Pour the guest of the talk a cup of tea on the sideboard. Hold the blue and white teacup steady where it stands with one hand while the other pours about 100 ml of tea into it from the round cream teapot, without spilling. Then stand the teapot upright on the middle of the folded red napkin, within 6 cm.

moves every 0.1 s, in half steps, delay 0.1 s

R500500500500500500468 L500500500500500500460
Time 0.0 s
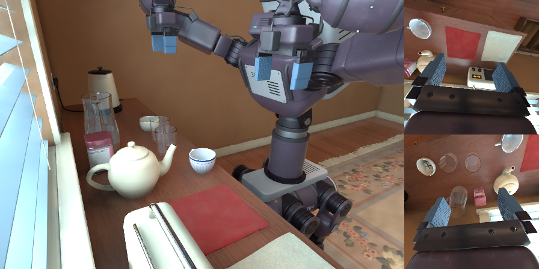C523 R469520466501600501549500413094e454487551 L541528386499600501549501413094e622498364

R502510499497510500500 L496502498493508498460
R502524496492524499500 L490504495483520496460
R500534494486534499500 L485508495475528495460
R499538493485536497500 L480508496473530497467
R503538492485538497500 L479510494473530497500
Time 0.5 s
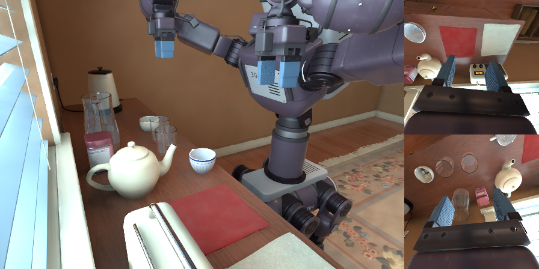C523 R469526465501600493530493405064e453490554 L538529385501599486533486407054e618496363

R505538490483538499500 L478512493472532495500
R504538489483536499500 L475514492472532495500
R504540489485536497500e498508513 L472514495472530495500
R505538488485536497500 L472516495473530497500
R507536486483536499500 L471518494473530497500
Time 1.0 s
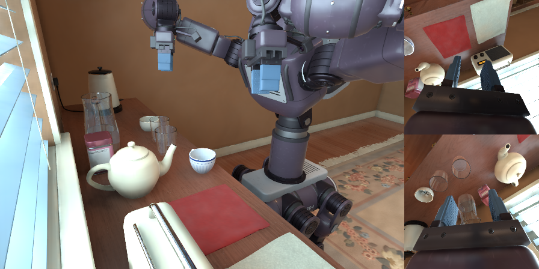C523 R470536462498598479497479402062e452493557 L531533384498593462507463407041e609494362

R507536484483536499500 L469520495472532495500
R507536484482536497500 L465522496474532494500
R507534481482536497500 L464524494474532494500
R510530481482536497500 L464526494473530497500
R513528478482536497500e498504489 L464528494473530497500e465498499
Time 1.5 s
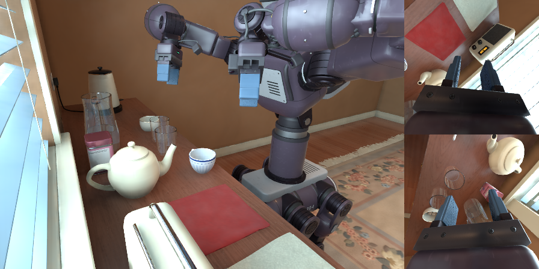C523 R472545458491594466466465413062e451496556 L523539382489582443480442421041e599494361

R510528478482536497500e498504486 L462530496473530497500e463498500
R512526477482536497500e496506483 L461530497472532495500
R513526475482536497500e495510475 L461532497472532495500
R513522473480536496500 L459534495473532497500
R513518473480536496500 L459534495473530497500
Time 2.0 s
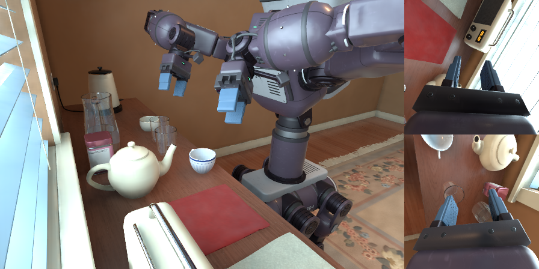C523 R476552451481588456440454435062e450498551 L512547381474567430459427445041e590496361

R515516474480534496500 L461536497473530497500
R513516473480534496500 L459536498472532495500
R515518471480536496500 L459538498474532494500
R516514470480536496500 L459538498474532494500
R516512470479534494500 L462538499473530497500e467514502
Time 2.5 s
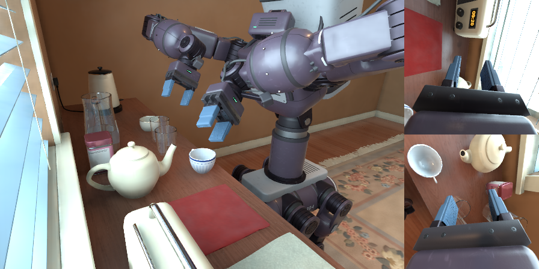C523 R480556444469581450422448465062e449503541 L502556380457551425444420478041e581501360

R515512471479534494500 L462538499473530497500
R513512473481534493500e502518453 L462538501473532497500
R512510471481534493500e505516454 L463538500472532495500
R512512471481534493500 L465538499472532495500
R512512474478534493500 L466536500473530497500
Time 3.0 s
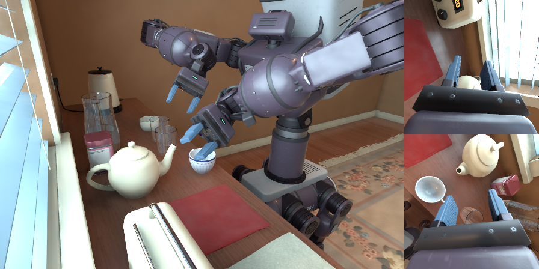C523 R483559437458574447413450499062e450508529 L492566379439535429440421513041e573505360

R510514475479534491500 L467538502475530495500
R509514474481534490500 L467536502474532494500
R508514475481534490500 L470532502472532495500
R506516476481534490500 L473532502473532497500
R504518480480532489500e510528465 L473532502475532495500e486512502
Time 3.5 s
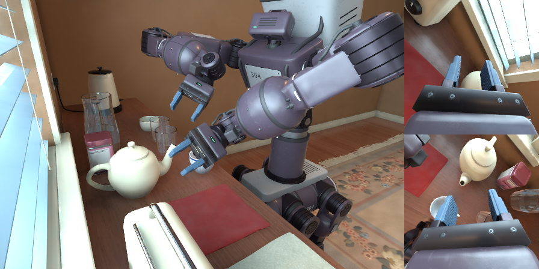C523 R486562431448569449414461534062e452517518 L484575380422522442445431547041e569511360

R503520482481532487500 L476530502474530494500e489508502
R500520484483532486500 L477526504472530495500e490510501
R501522486483534486500 L480526504473532497500e503522495
R498526489484534485500 L480528504475532495500e509526492
R497524490484534485500 L481524503474530494500
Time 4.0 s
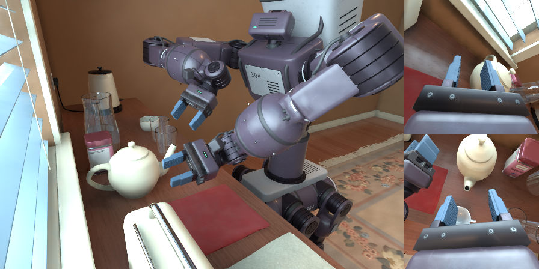C523 R486568427443568455425479563062e454525512 L478582380409515461459448575041e568515360

R495524494486532483500 L483518504472530495500e509516495
R496524495487532482500 L485518505473532497500e515520493
R495526497489534481500 L489522502475532495500e515516493
R496522498490534482500 L490518503475530495500
R497514500492526488500 L493510504479522497500
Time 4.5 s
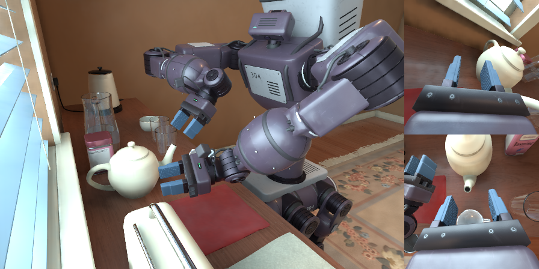C523 R485574426442573465446497584062e455535509 L474587381402512483480470593041e570518359

L497504503490512498500
R500502500499504498500
hold
hold
R493512492
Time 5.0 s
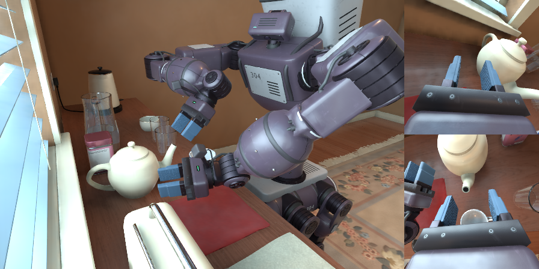C523 R485575426442574467451500587062e456536508 L474587382401512488485474595041e570518359

R484530482
R477550473 L500500500
R471562467
R468562469500502500500
R468550475
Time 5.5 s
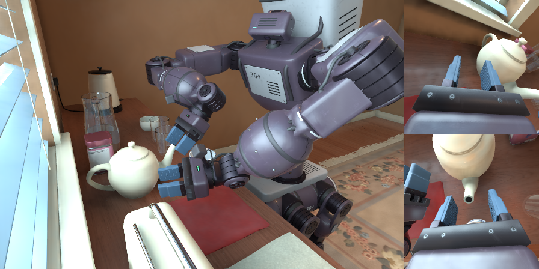C523 R479587419442574467451500587062e457543506 L474587382402512488485474595041e570518358

R472540482
R474530485
R484520490
R493510495
hold
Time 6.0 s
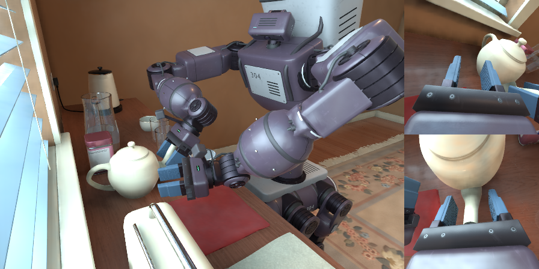C523 R474594416442574468452500588062e458546506 L474587382401512488485474595041e570518358

R501500502500500500495
hold
hold
hold
hold
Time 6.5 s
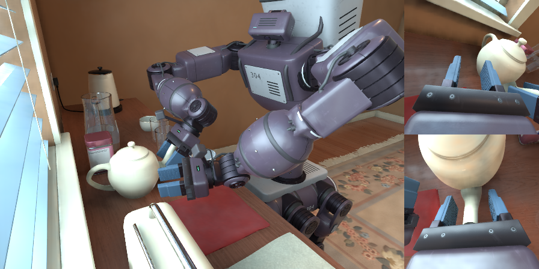C523 R474594416442574468452500588057e458547506 L474587382401512488485474595041e570518358

R500500500500500500495
hold
R499500498500500500495
hold
R500500500500500500495
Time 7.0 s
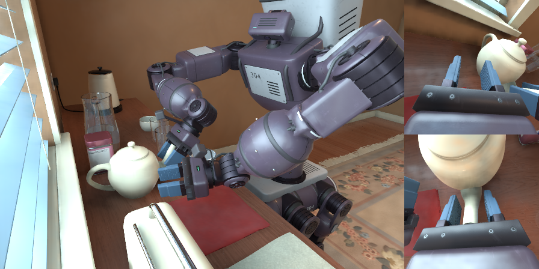C523 R474594416442574468452500588047e458547506 L474587382401512488485474595041e570518358

hold
R500500500500500500495
R500500500
R500500500500500500495
hold
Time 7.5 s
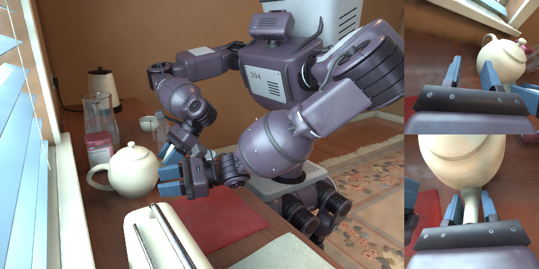C523 R474594416442574468452500588032e458547506 L474587382401512488485474595041e570518358

R500500500500500500495
hold
R500500500500500500495
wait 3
R498500504500492500500
R494500511500482500500
R487500519500474500500e478484542
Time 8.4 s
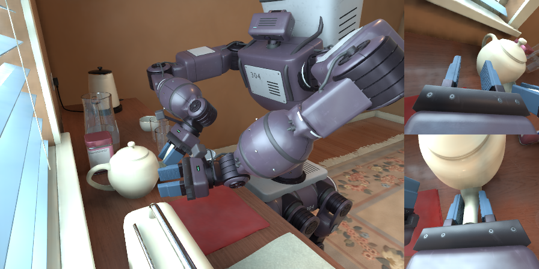C523 R473594416443574466449500586030e457546508 L474587382401512488485474595041e570518358

R484500521500470500500e475482551
R483500523501468502500e475484553
R481500521501466502500e474486556
R479500521500464500500e476484558
R476500521500462500500
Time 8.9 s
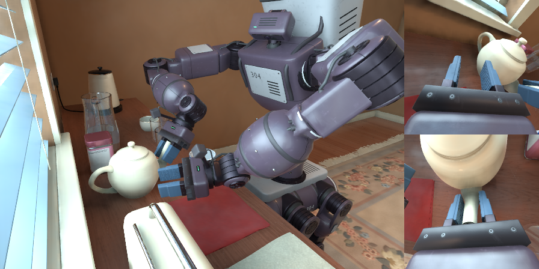C523 R469594421455574451427500568029e450542522 L474588382401512488485474595041e570518359

R472500519500462500500
R470500518500462500500
R471500515500462500504
R469500513500460500500e490470543
R469502510501460502500e493464535
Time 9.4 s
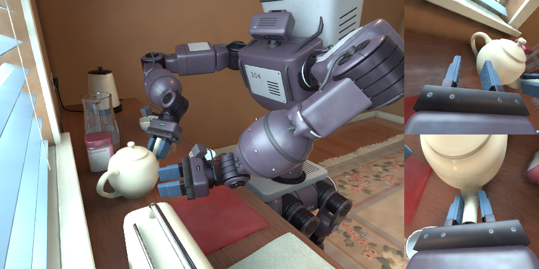C523 R463594425474574438408501539029e446537535 L474587382401512488485474595041e570518359

R468502509501462502500e494464526
R470502508500462500500e496464520
R468502506500464500500
R469502503500466500500
R469502500501468502500
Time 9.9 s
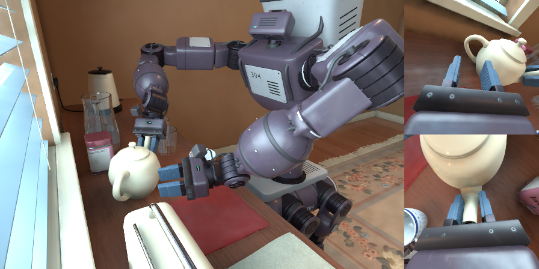C523 R457594427495574433400500508029e446529539 L474587382401512488485474595041e570518359

R467502499501470502500
R472502498501474502527
R477500498500482500500
R487500498500492500500
hold
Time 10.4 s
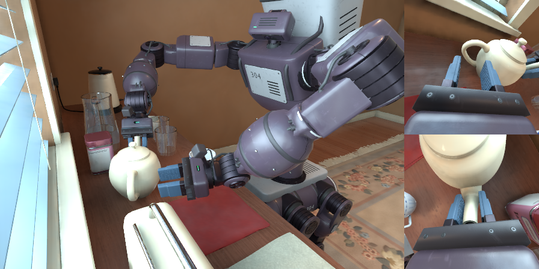C523 R450594427513574434402500482029e445529540 L474587382401512488485474595041e570518359

hold
hold
hold
R500494506
R497480515
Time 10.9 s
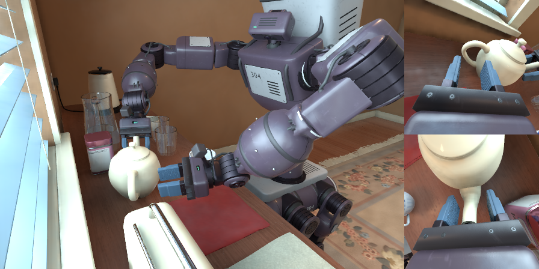C523 R450594427512574434402500482056e445529540 L474587382401512488485474595041e570518359

R495460531
R494444542500500500538e498460547
R508440546
R531446539497498500500
R561458532494496500500
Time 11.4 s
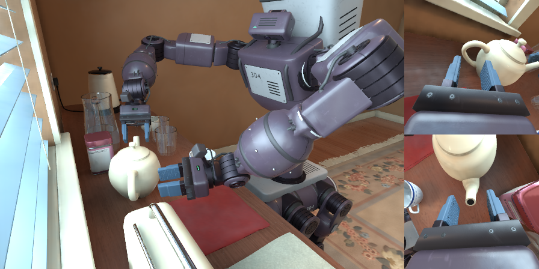C523 R450582436512574434402500482058e445520551 L474587382401512488485474595041e570518359

R586466526493496498500
R599476523492498497500
R601486519492498497500e503480510
R598512519493498498500
R594536517493496498500
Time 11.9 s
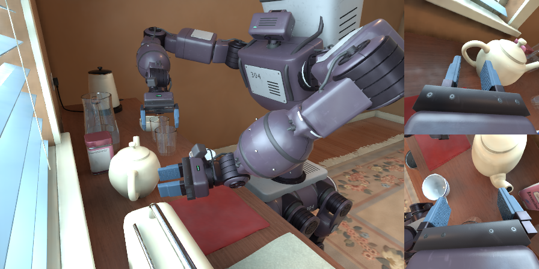C523 R472575443514569429402500480094e446515555 L474587382401512488485474595041e570518359

R589556518493496498500
R587560518493498498500
R577552516493498498500e499592498
R561540513494498500500e503572497
R535526507
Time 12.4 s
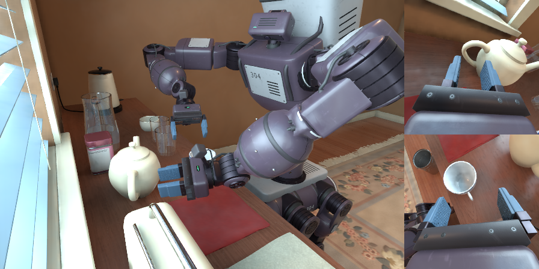C523 R492587447517565426402501478094e445533555 L474587382402512488485474595041e570518358

R517514504
hold
hold
R499502496 L496502498
R505510478 L478514493498494501500
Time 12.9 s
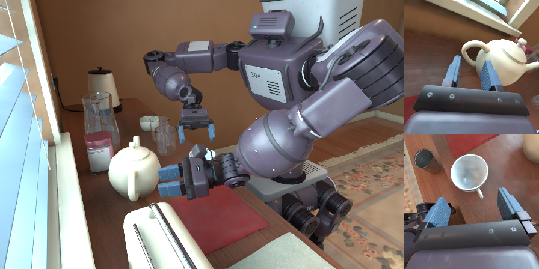C523 R497590448517564425403500478094e445539555 L474587382401512488485474595041e570518359

R512518458 L457526484498488501500
R512524450e504528446 L445528482500488500500
R509526452e505524451 L444520484500492500500
R510524462e506522458 L448510489500496500500
R510526468 L452508491
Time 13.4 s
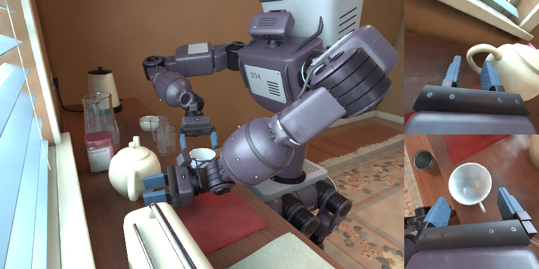C523 R499595439517564425403500478094e446544545 L464592378402512481479474594041e561523361

R505526472 L455508491
R503520476500500500495 L464504494503500500487e474506512
R502510487 L479502497515498503500e485506507
L491502502531496505483
L500504503538494507500
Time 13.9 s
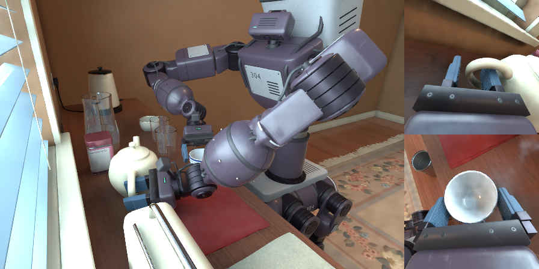C523 R501600432517564425403500478094e448549539 L453594376403512481478467592041e555526364

L501502504539494509500
R500500500500500500495 L500502506541496507500
L498500504541496507500
R502500499500500500495 L497500503539494506500e506512498
L497502500536494506500
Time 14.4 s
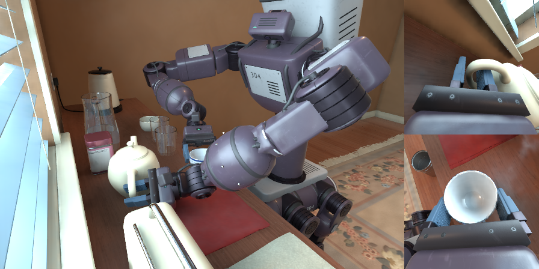C523 R501600432517564425403500478085e448550539 L454595378402512481478437574024e558531362

R500500500500500500495 L499500498525496505500
L500500497
L502496499503498500500
L500498500500498500476
hold
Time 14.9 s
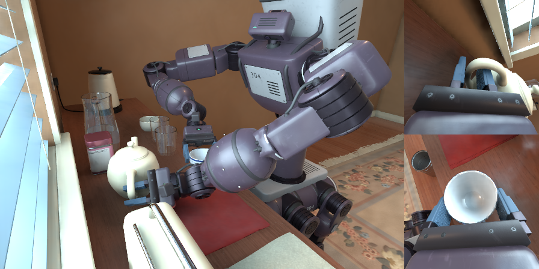C523 R501600432517565426403500478085e448549539 L453595378403512481478426564024e559532362

hold
hold
L498492501
L500484503507500502500
L501478502510500502500
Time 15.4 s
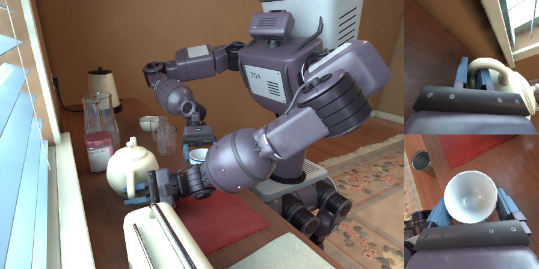C523 R501600432517564426403500478085e448549539 L453595377403512480478428566018e558532362

L504468502513498502500
L508460503515498503500
L511456506517500504500e518474493
L514454504515500505500
L514458504514500504500
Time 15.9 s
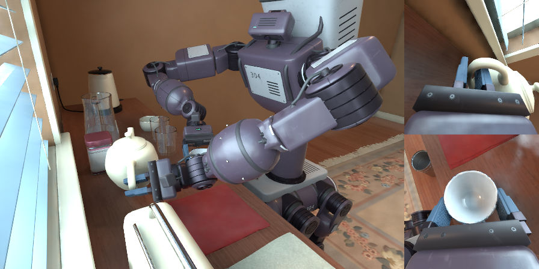C523 R501600432517565426403500478085e448549539 L455587378403513481478424561018e562526361

L513462502
L507474502511500504500
L504488502
hold
hold
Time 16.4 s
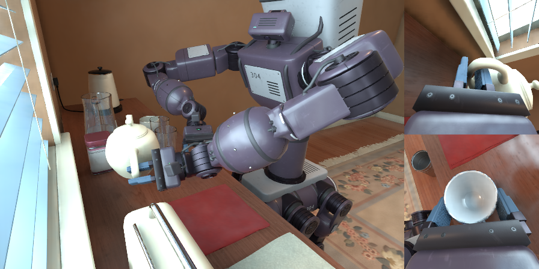C523 R501600432517564425403500478085e448550539 L457581378403513481478422559018e565523360

hold
hold
hold
L500494503508500503500
hold
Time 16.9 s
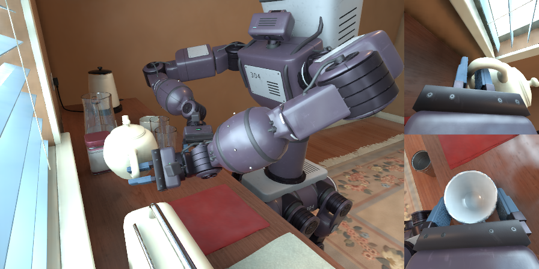C523 R501600432517564426403500478085e447550539 L457581378403513481478422559018e565523360

hold
hold
L510494497
L521494490505500503500
L536492480503502503500
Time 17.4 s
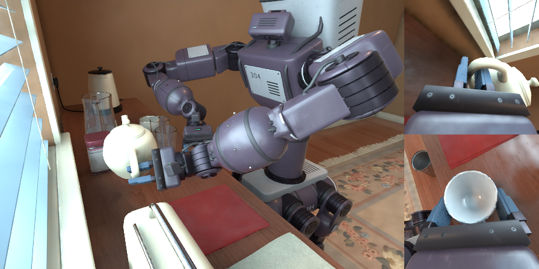C523 R501600432517564425403500478085e448550539 L458581378403513481478422559018e567523359

L549492474500504503500e545488488
L562492465500504503500e564484485
L571490463498504501500
L574490457497504503500
L575490459497504503500
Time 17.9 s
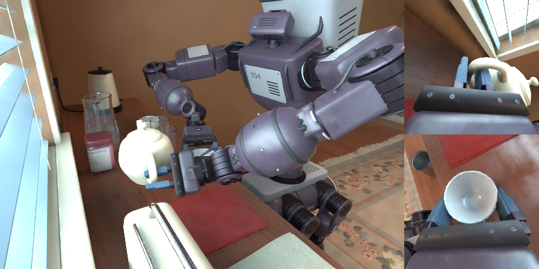C523 R501600432517564426403500478085e448549539 L472580370402512483480427565018e583519356

L574492457497504503500
L575490459497504500500
L574490460496504501500e575480501
L571488466496504501500
L564486479493506501500
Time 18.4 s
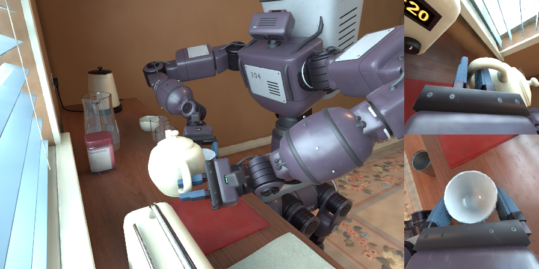C523 R501600432517564425403500478085e448549539 L491579360402512486482434573018e602516356

L557486496492504499500
L548484519487504500500
L540482534484504500500
L532482541486504499500
L525484539489504499500
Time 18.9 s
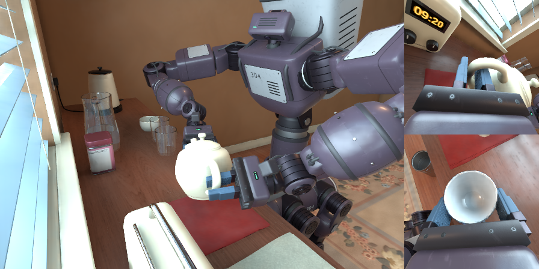C523 R501600432517564425403500478085e448550539 L504576362402513488483449584018e614512358

L518486530493504501500
L513490521498502501500
hold
L501494504507500502500
hold
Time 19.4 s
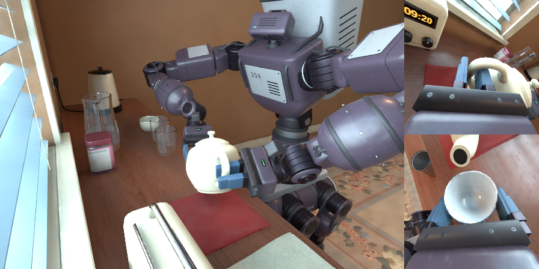C523 R501600432517564425403500478085e448550539 L508574367401513489484457589018e617512358

hold
L493482501500502500500
L487468500492504497500
L482458500489506496500
L483460504490506498500
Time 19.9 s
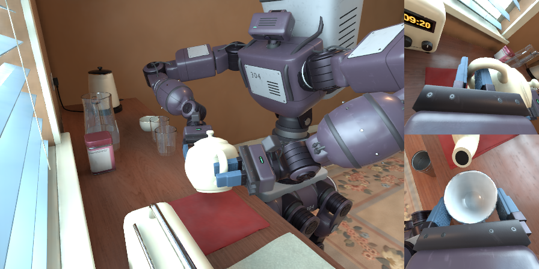C523 R501600432517564425403500478085e448550539 L506571367402515490485464592018e618510359

L488466505492504499500
L497474508493500501500
L501480507498500501500
hold
L500494503
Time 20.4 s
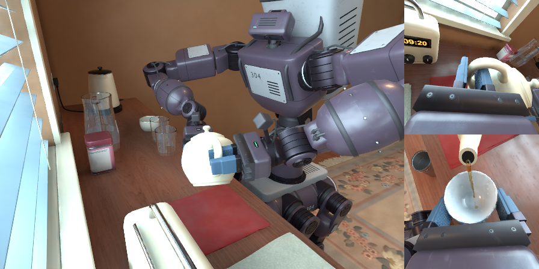C523 R501600432517564425403500478085e448550539 L504565368402516490486475596017e619509360

hold
hold
L501496502506500500500
hold
hold
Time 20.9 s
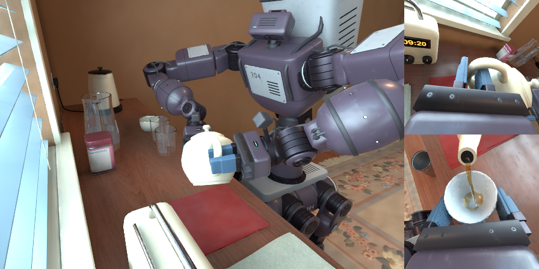C523 R501600432517564425403500478085e448550539 L504565368402516490486475596017e619509360

hold
L500490503504500502500
L498486504503500500500
L500484506501500502500
L501484507501500502500
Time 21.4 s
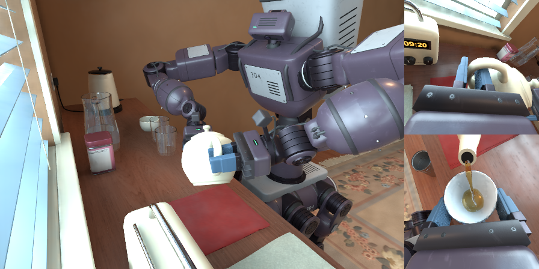C523 R501600432517564425403500478085e448550539 L504564368402516490486477596017e620509360

L500486506
L498486504503500500500
L500490503
hold
hold
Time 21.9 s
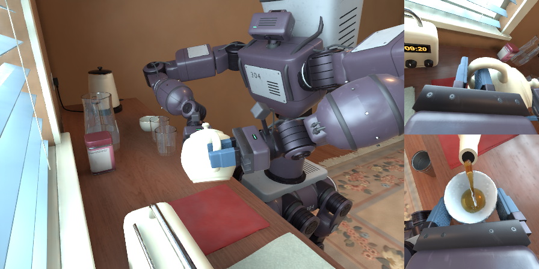C523 R501600432517564425403500478085e448550539 L503562369402516489486480597017e620508360

L501494502
L501494502504500502500
hold
hold
hold
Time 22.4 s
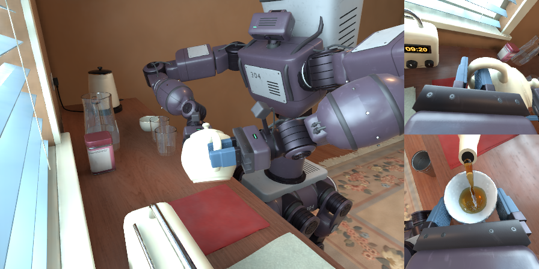C523 R501600432517564425403500478085e448550539 L504562369402516489486481597017e620508360

hold
hold
L500494503
L500492503
hold
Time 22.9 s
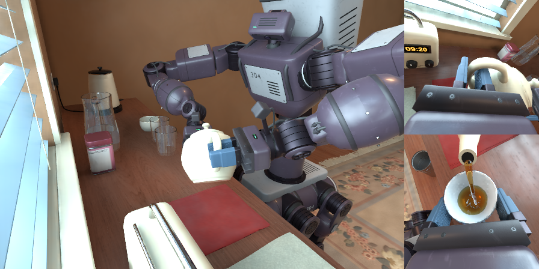C523 R501600432517564425403500478085e448550539 L503562369402516489486481597017e620508360

hold
hold
L500494503504500502500
hold
L501494504
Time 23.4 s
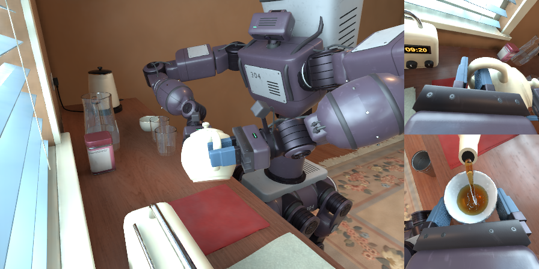C523 R501600432517564425403500478085e448550539 L503561369402516489486482597017e620508360

hold
L501494502
hold
L501492502
L500492503506500500500
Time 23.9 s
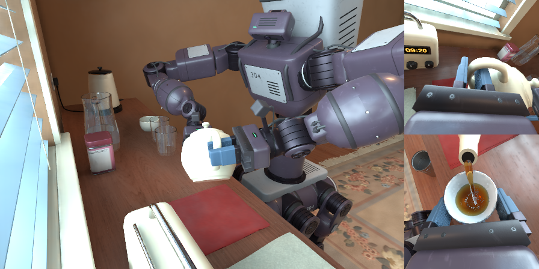C523 R501600432517564425403500478085e448550539 L503561370402516489486482597017e621508360

hold
L500494503504500502500
hold
hold
hold
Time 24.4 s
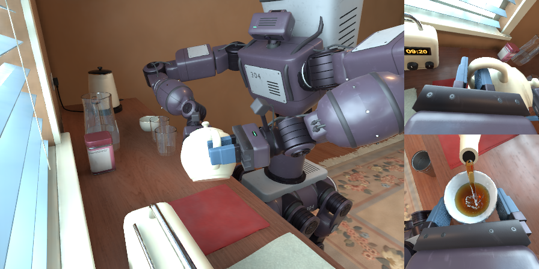C523 R501600432517564425403500478085e448550539 L503561370402516489486483598017e621508360

hold
hold
hold
hold
L501492504504500502500
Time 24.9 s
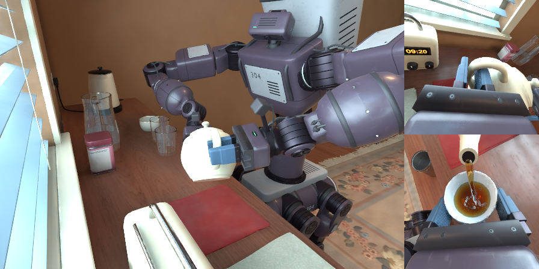C523 R501600432517564425403500478085e448550539 L503561370402516489486483598017e621508360

hold
hold
L501494502506500500500
hold
hold
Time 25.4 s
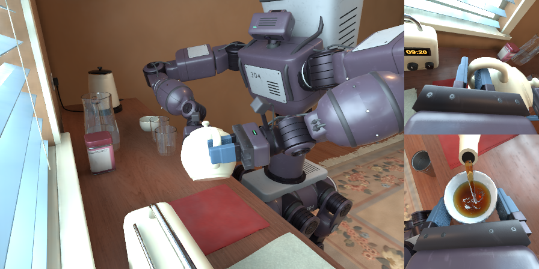C523 R501600432517564425403500478085e448550539 L503560370402516489486484598017e621508360

hold
hold
hold
hold
hold
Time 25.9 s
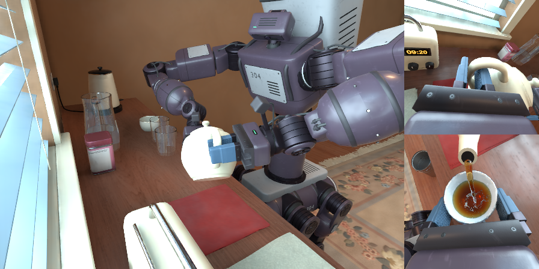C523 R501600432517564425403500478085e448550539 L504560370402516489486484598017e621508360

hold
hold
L500500500507500502500
L500514494515500503500
L502528487525500505500
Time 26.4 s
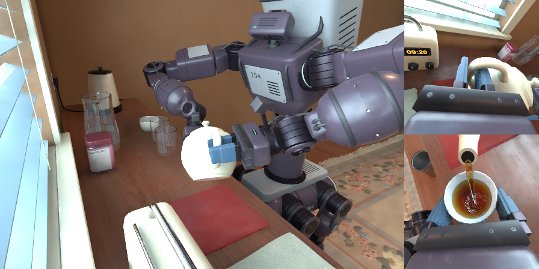C523 R501600432517564425403500478085e448550539 L503561370402516489486484598017e620508360

L504536486531500505500
L504538486532498504500e480506496
L502540490532500504500
L501536492531500505500
L502524496524500503500
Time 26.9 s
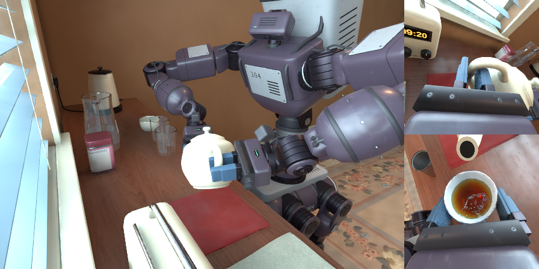C523 R501600432517564425403500478085e448549539 L504571366401515493488462592017e615511358

L502506499
hold
hold
hold
hold
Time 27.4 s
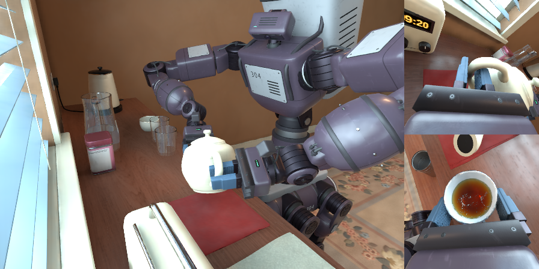C523 R501600432517564425403500478085e448549539 L504574366401514493488457590017e615511358

hold
hold
hold
hold
hold
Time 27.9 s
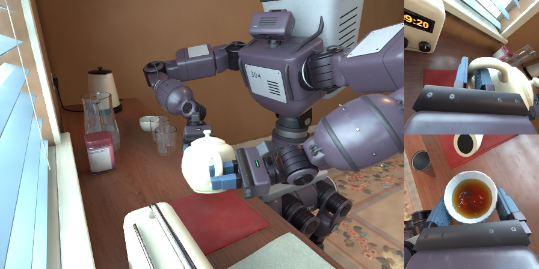C523 R501600432517564425403500478085e448549539 L504574366401514493488457590017e615511358

hold
hold
hold
hold
L505500490513500502500
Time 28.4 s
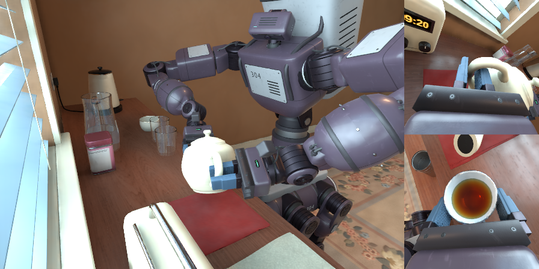C523 R501600432517564425403500478085e448549539 L504574366401514493488457590017e615511358

L510508478518498503500
L518518466528496505500
R501500502500500500510 L524524464532494507500
L529528472535488507500
L528530484532484507500
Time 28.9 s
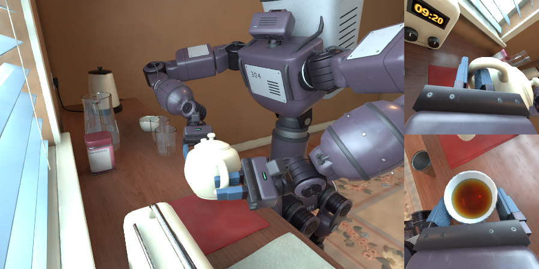C523 R501600432517564425403500478085e448549539 L507577360401513493487445583017e616513358

R500498500 L520532496524486506500
L514536501514490504500
L507532502
R501498502 L503522503504500502500e478510495
R499492508 L501514502
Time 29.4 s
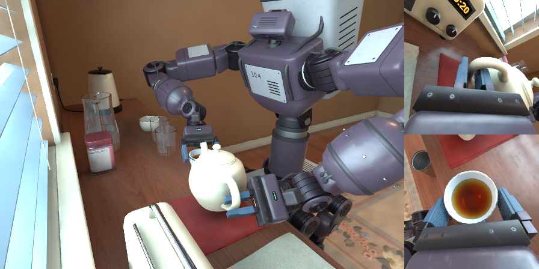C523 R501600432517565426403500478094e448549539 L512587357402511484481435574017e612517357

R496486517 L501512502
R494476526 L501512502
R496468535 L500514503498500501514
R493466538e493464538 L500512500487502500500
R493464538e492460536 L500510497480502499518
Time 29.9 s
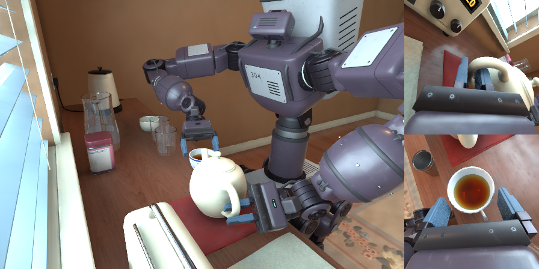C523 R500595438517564425403500478094e446544546 L512592357402511484481438576016e609518356

R493458535e493458535 L502506496473502497500
R495452531e493456532 L502508496469502495515
R494442526e496448530 L500498497469504495500
R497442527e498446528 L503496497469504495503
R494454521e500456524 L502498496469502495500
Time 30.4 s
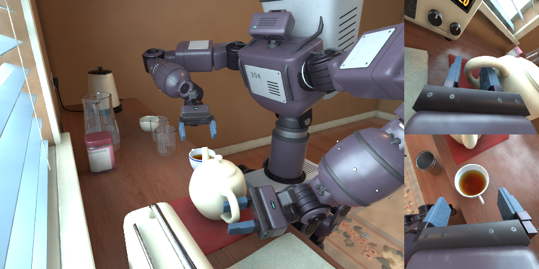C523 R498584446517564425403500478094e445535553 L512592357402510485482456588038e609519356

R495466515e500468518 L499500496472502495500
R498482507e499482508 L499498498482502497500
R500490503
hold
R500500500
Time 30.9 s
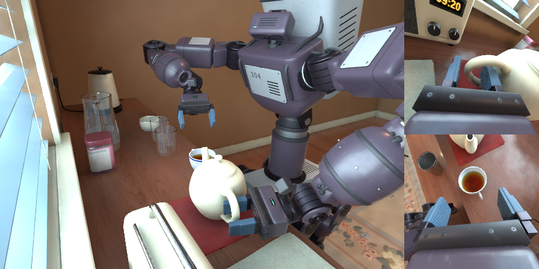C523 R497577449517565426403500478094e445528557 L512592356402510485482474595040e609518356

hold
hold
L507498499
L516496500
L525494502
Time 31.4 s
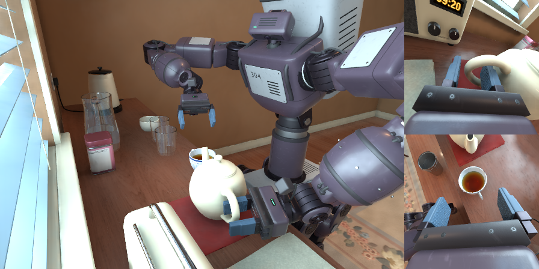C523 R497577449517565426403500478094e445528556 L513592356402511485482474595040e610518356

L535492504
L545492506
L553490507
L559478507
L562466508
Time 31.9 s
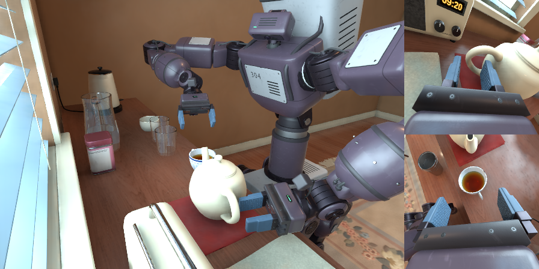C523 R497577449517565426403500478094e445528556 L524590357402511484482474595040e621514359

L563454509
L560452509
L552456508
L541466505
L524482503
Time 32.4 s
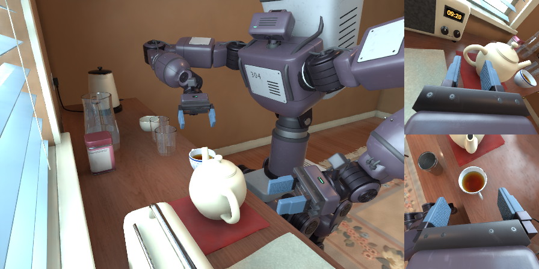C523 R497577449517564426403500478094e445528556 L539579360402511484482474595040e638505368

hold
hold
L499500498
hold
hold
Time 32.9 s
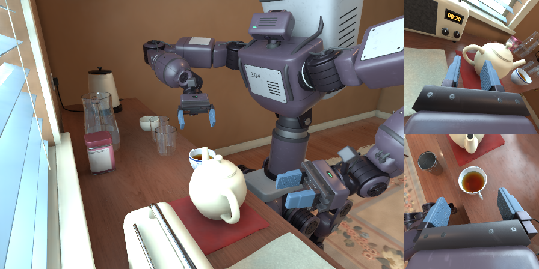C523 R497577449517565426403500478094e445528556 L541577360402511485482474595040e639505369

hold
L499500498
hold
hold
hold
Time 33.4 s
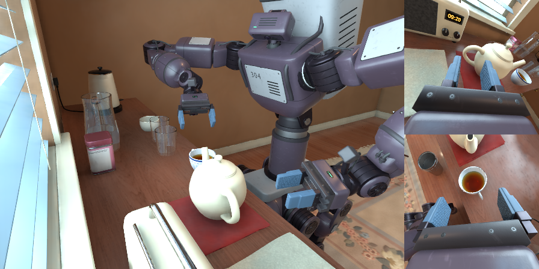C523 R497577449517565426403500478094e445528556 L541577360402511485482474595040e639505369

hold
hold
hold
hold
hold
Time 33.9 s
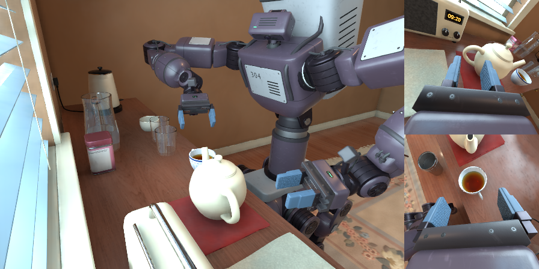C523 R497577449517565426403500478094e445528556 L541577360402510485482474595040e639505369

hold
hold
hold
hold
hold
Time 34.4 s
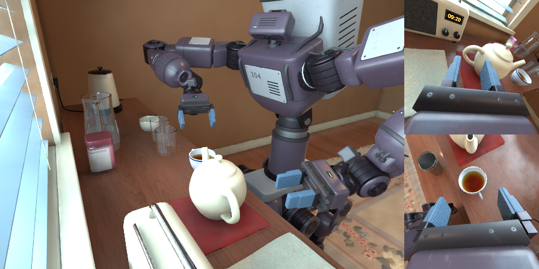C523 R497577449517565426403500478094e445528556 L541577360402510485482474595040e639505369

hold
hold
hold
hold
hold
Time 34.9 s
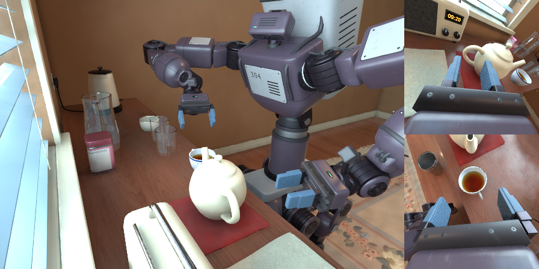C523 R497577449517565426403500478094e445528556 L541577360402510485482474595040e639505369

done
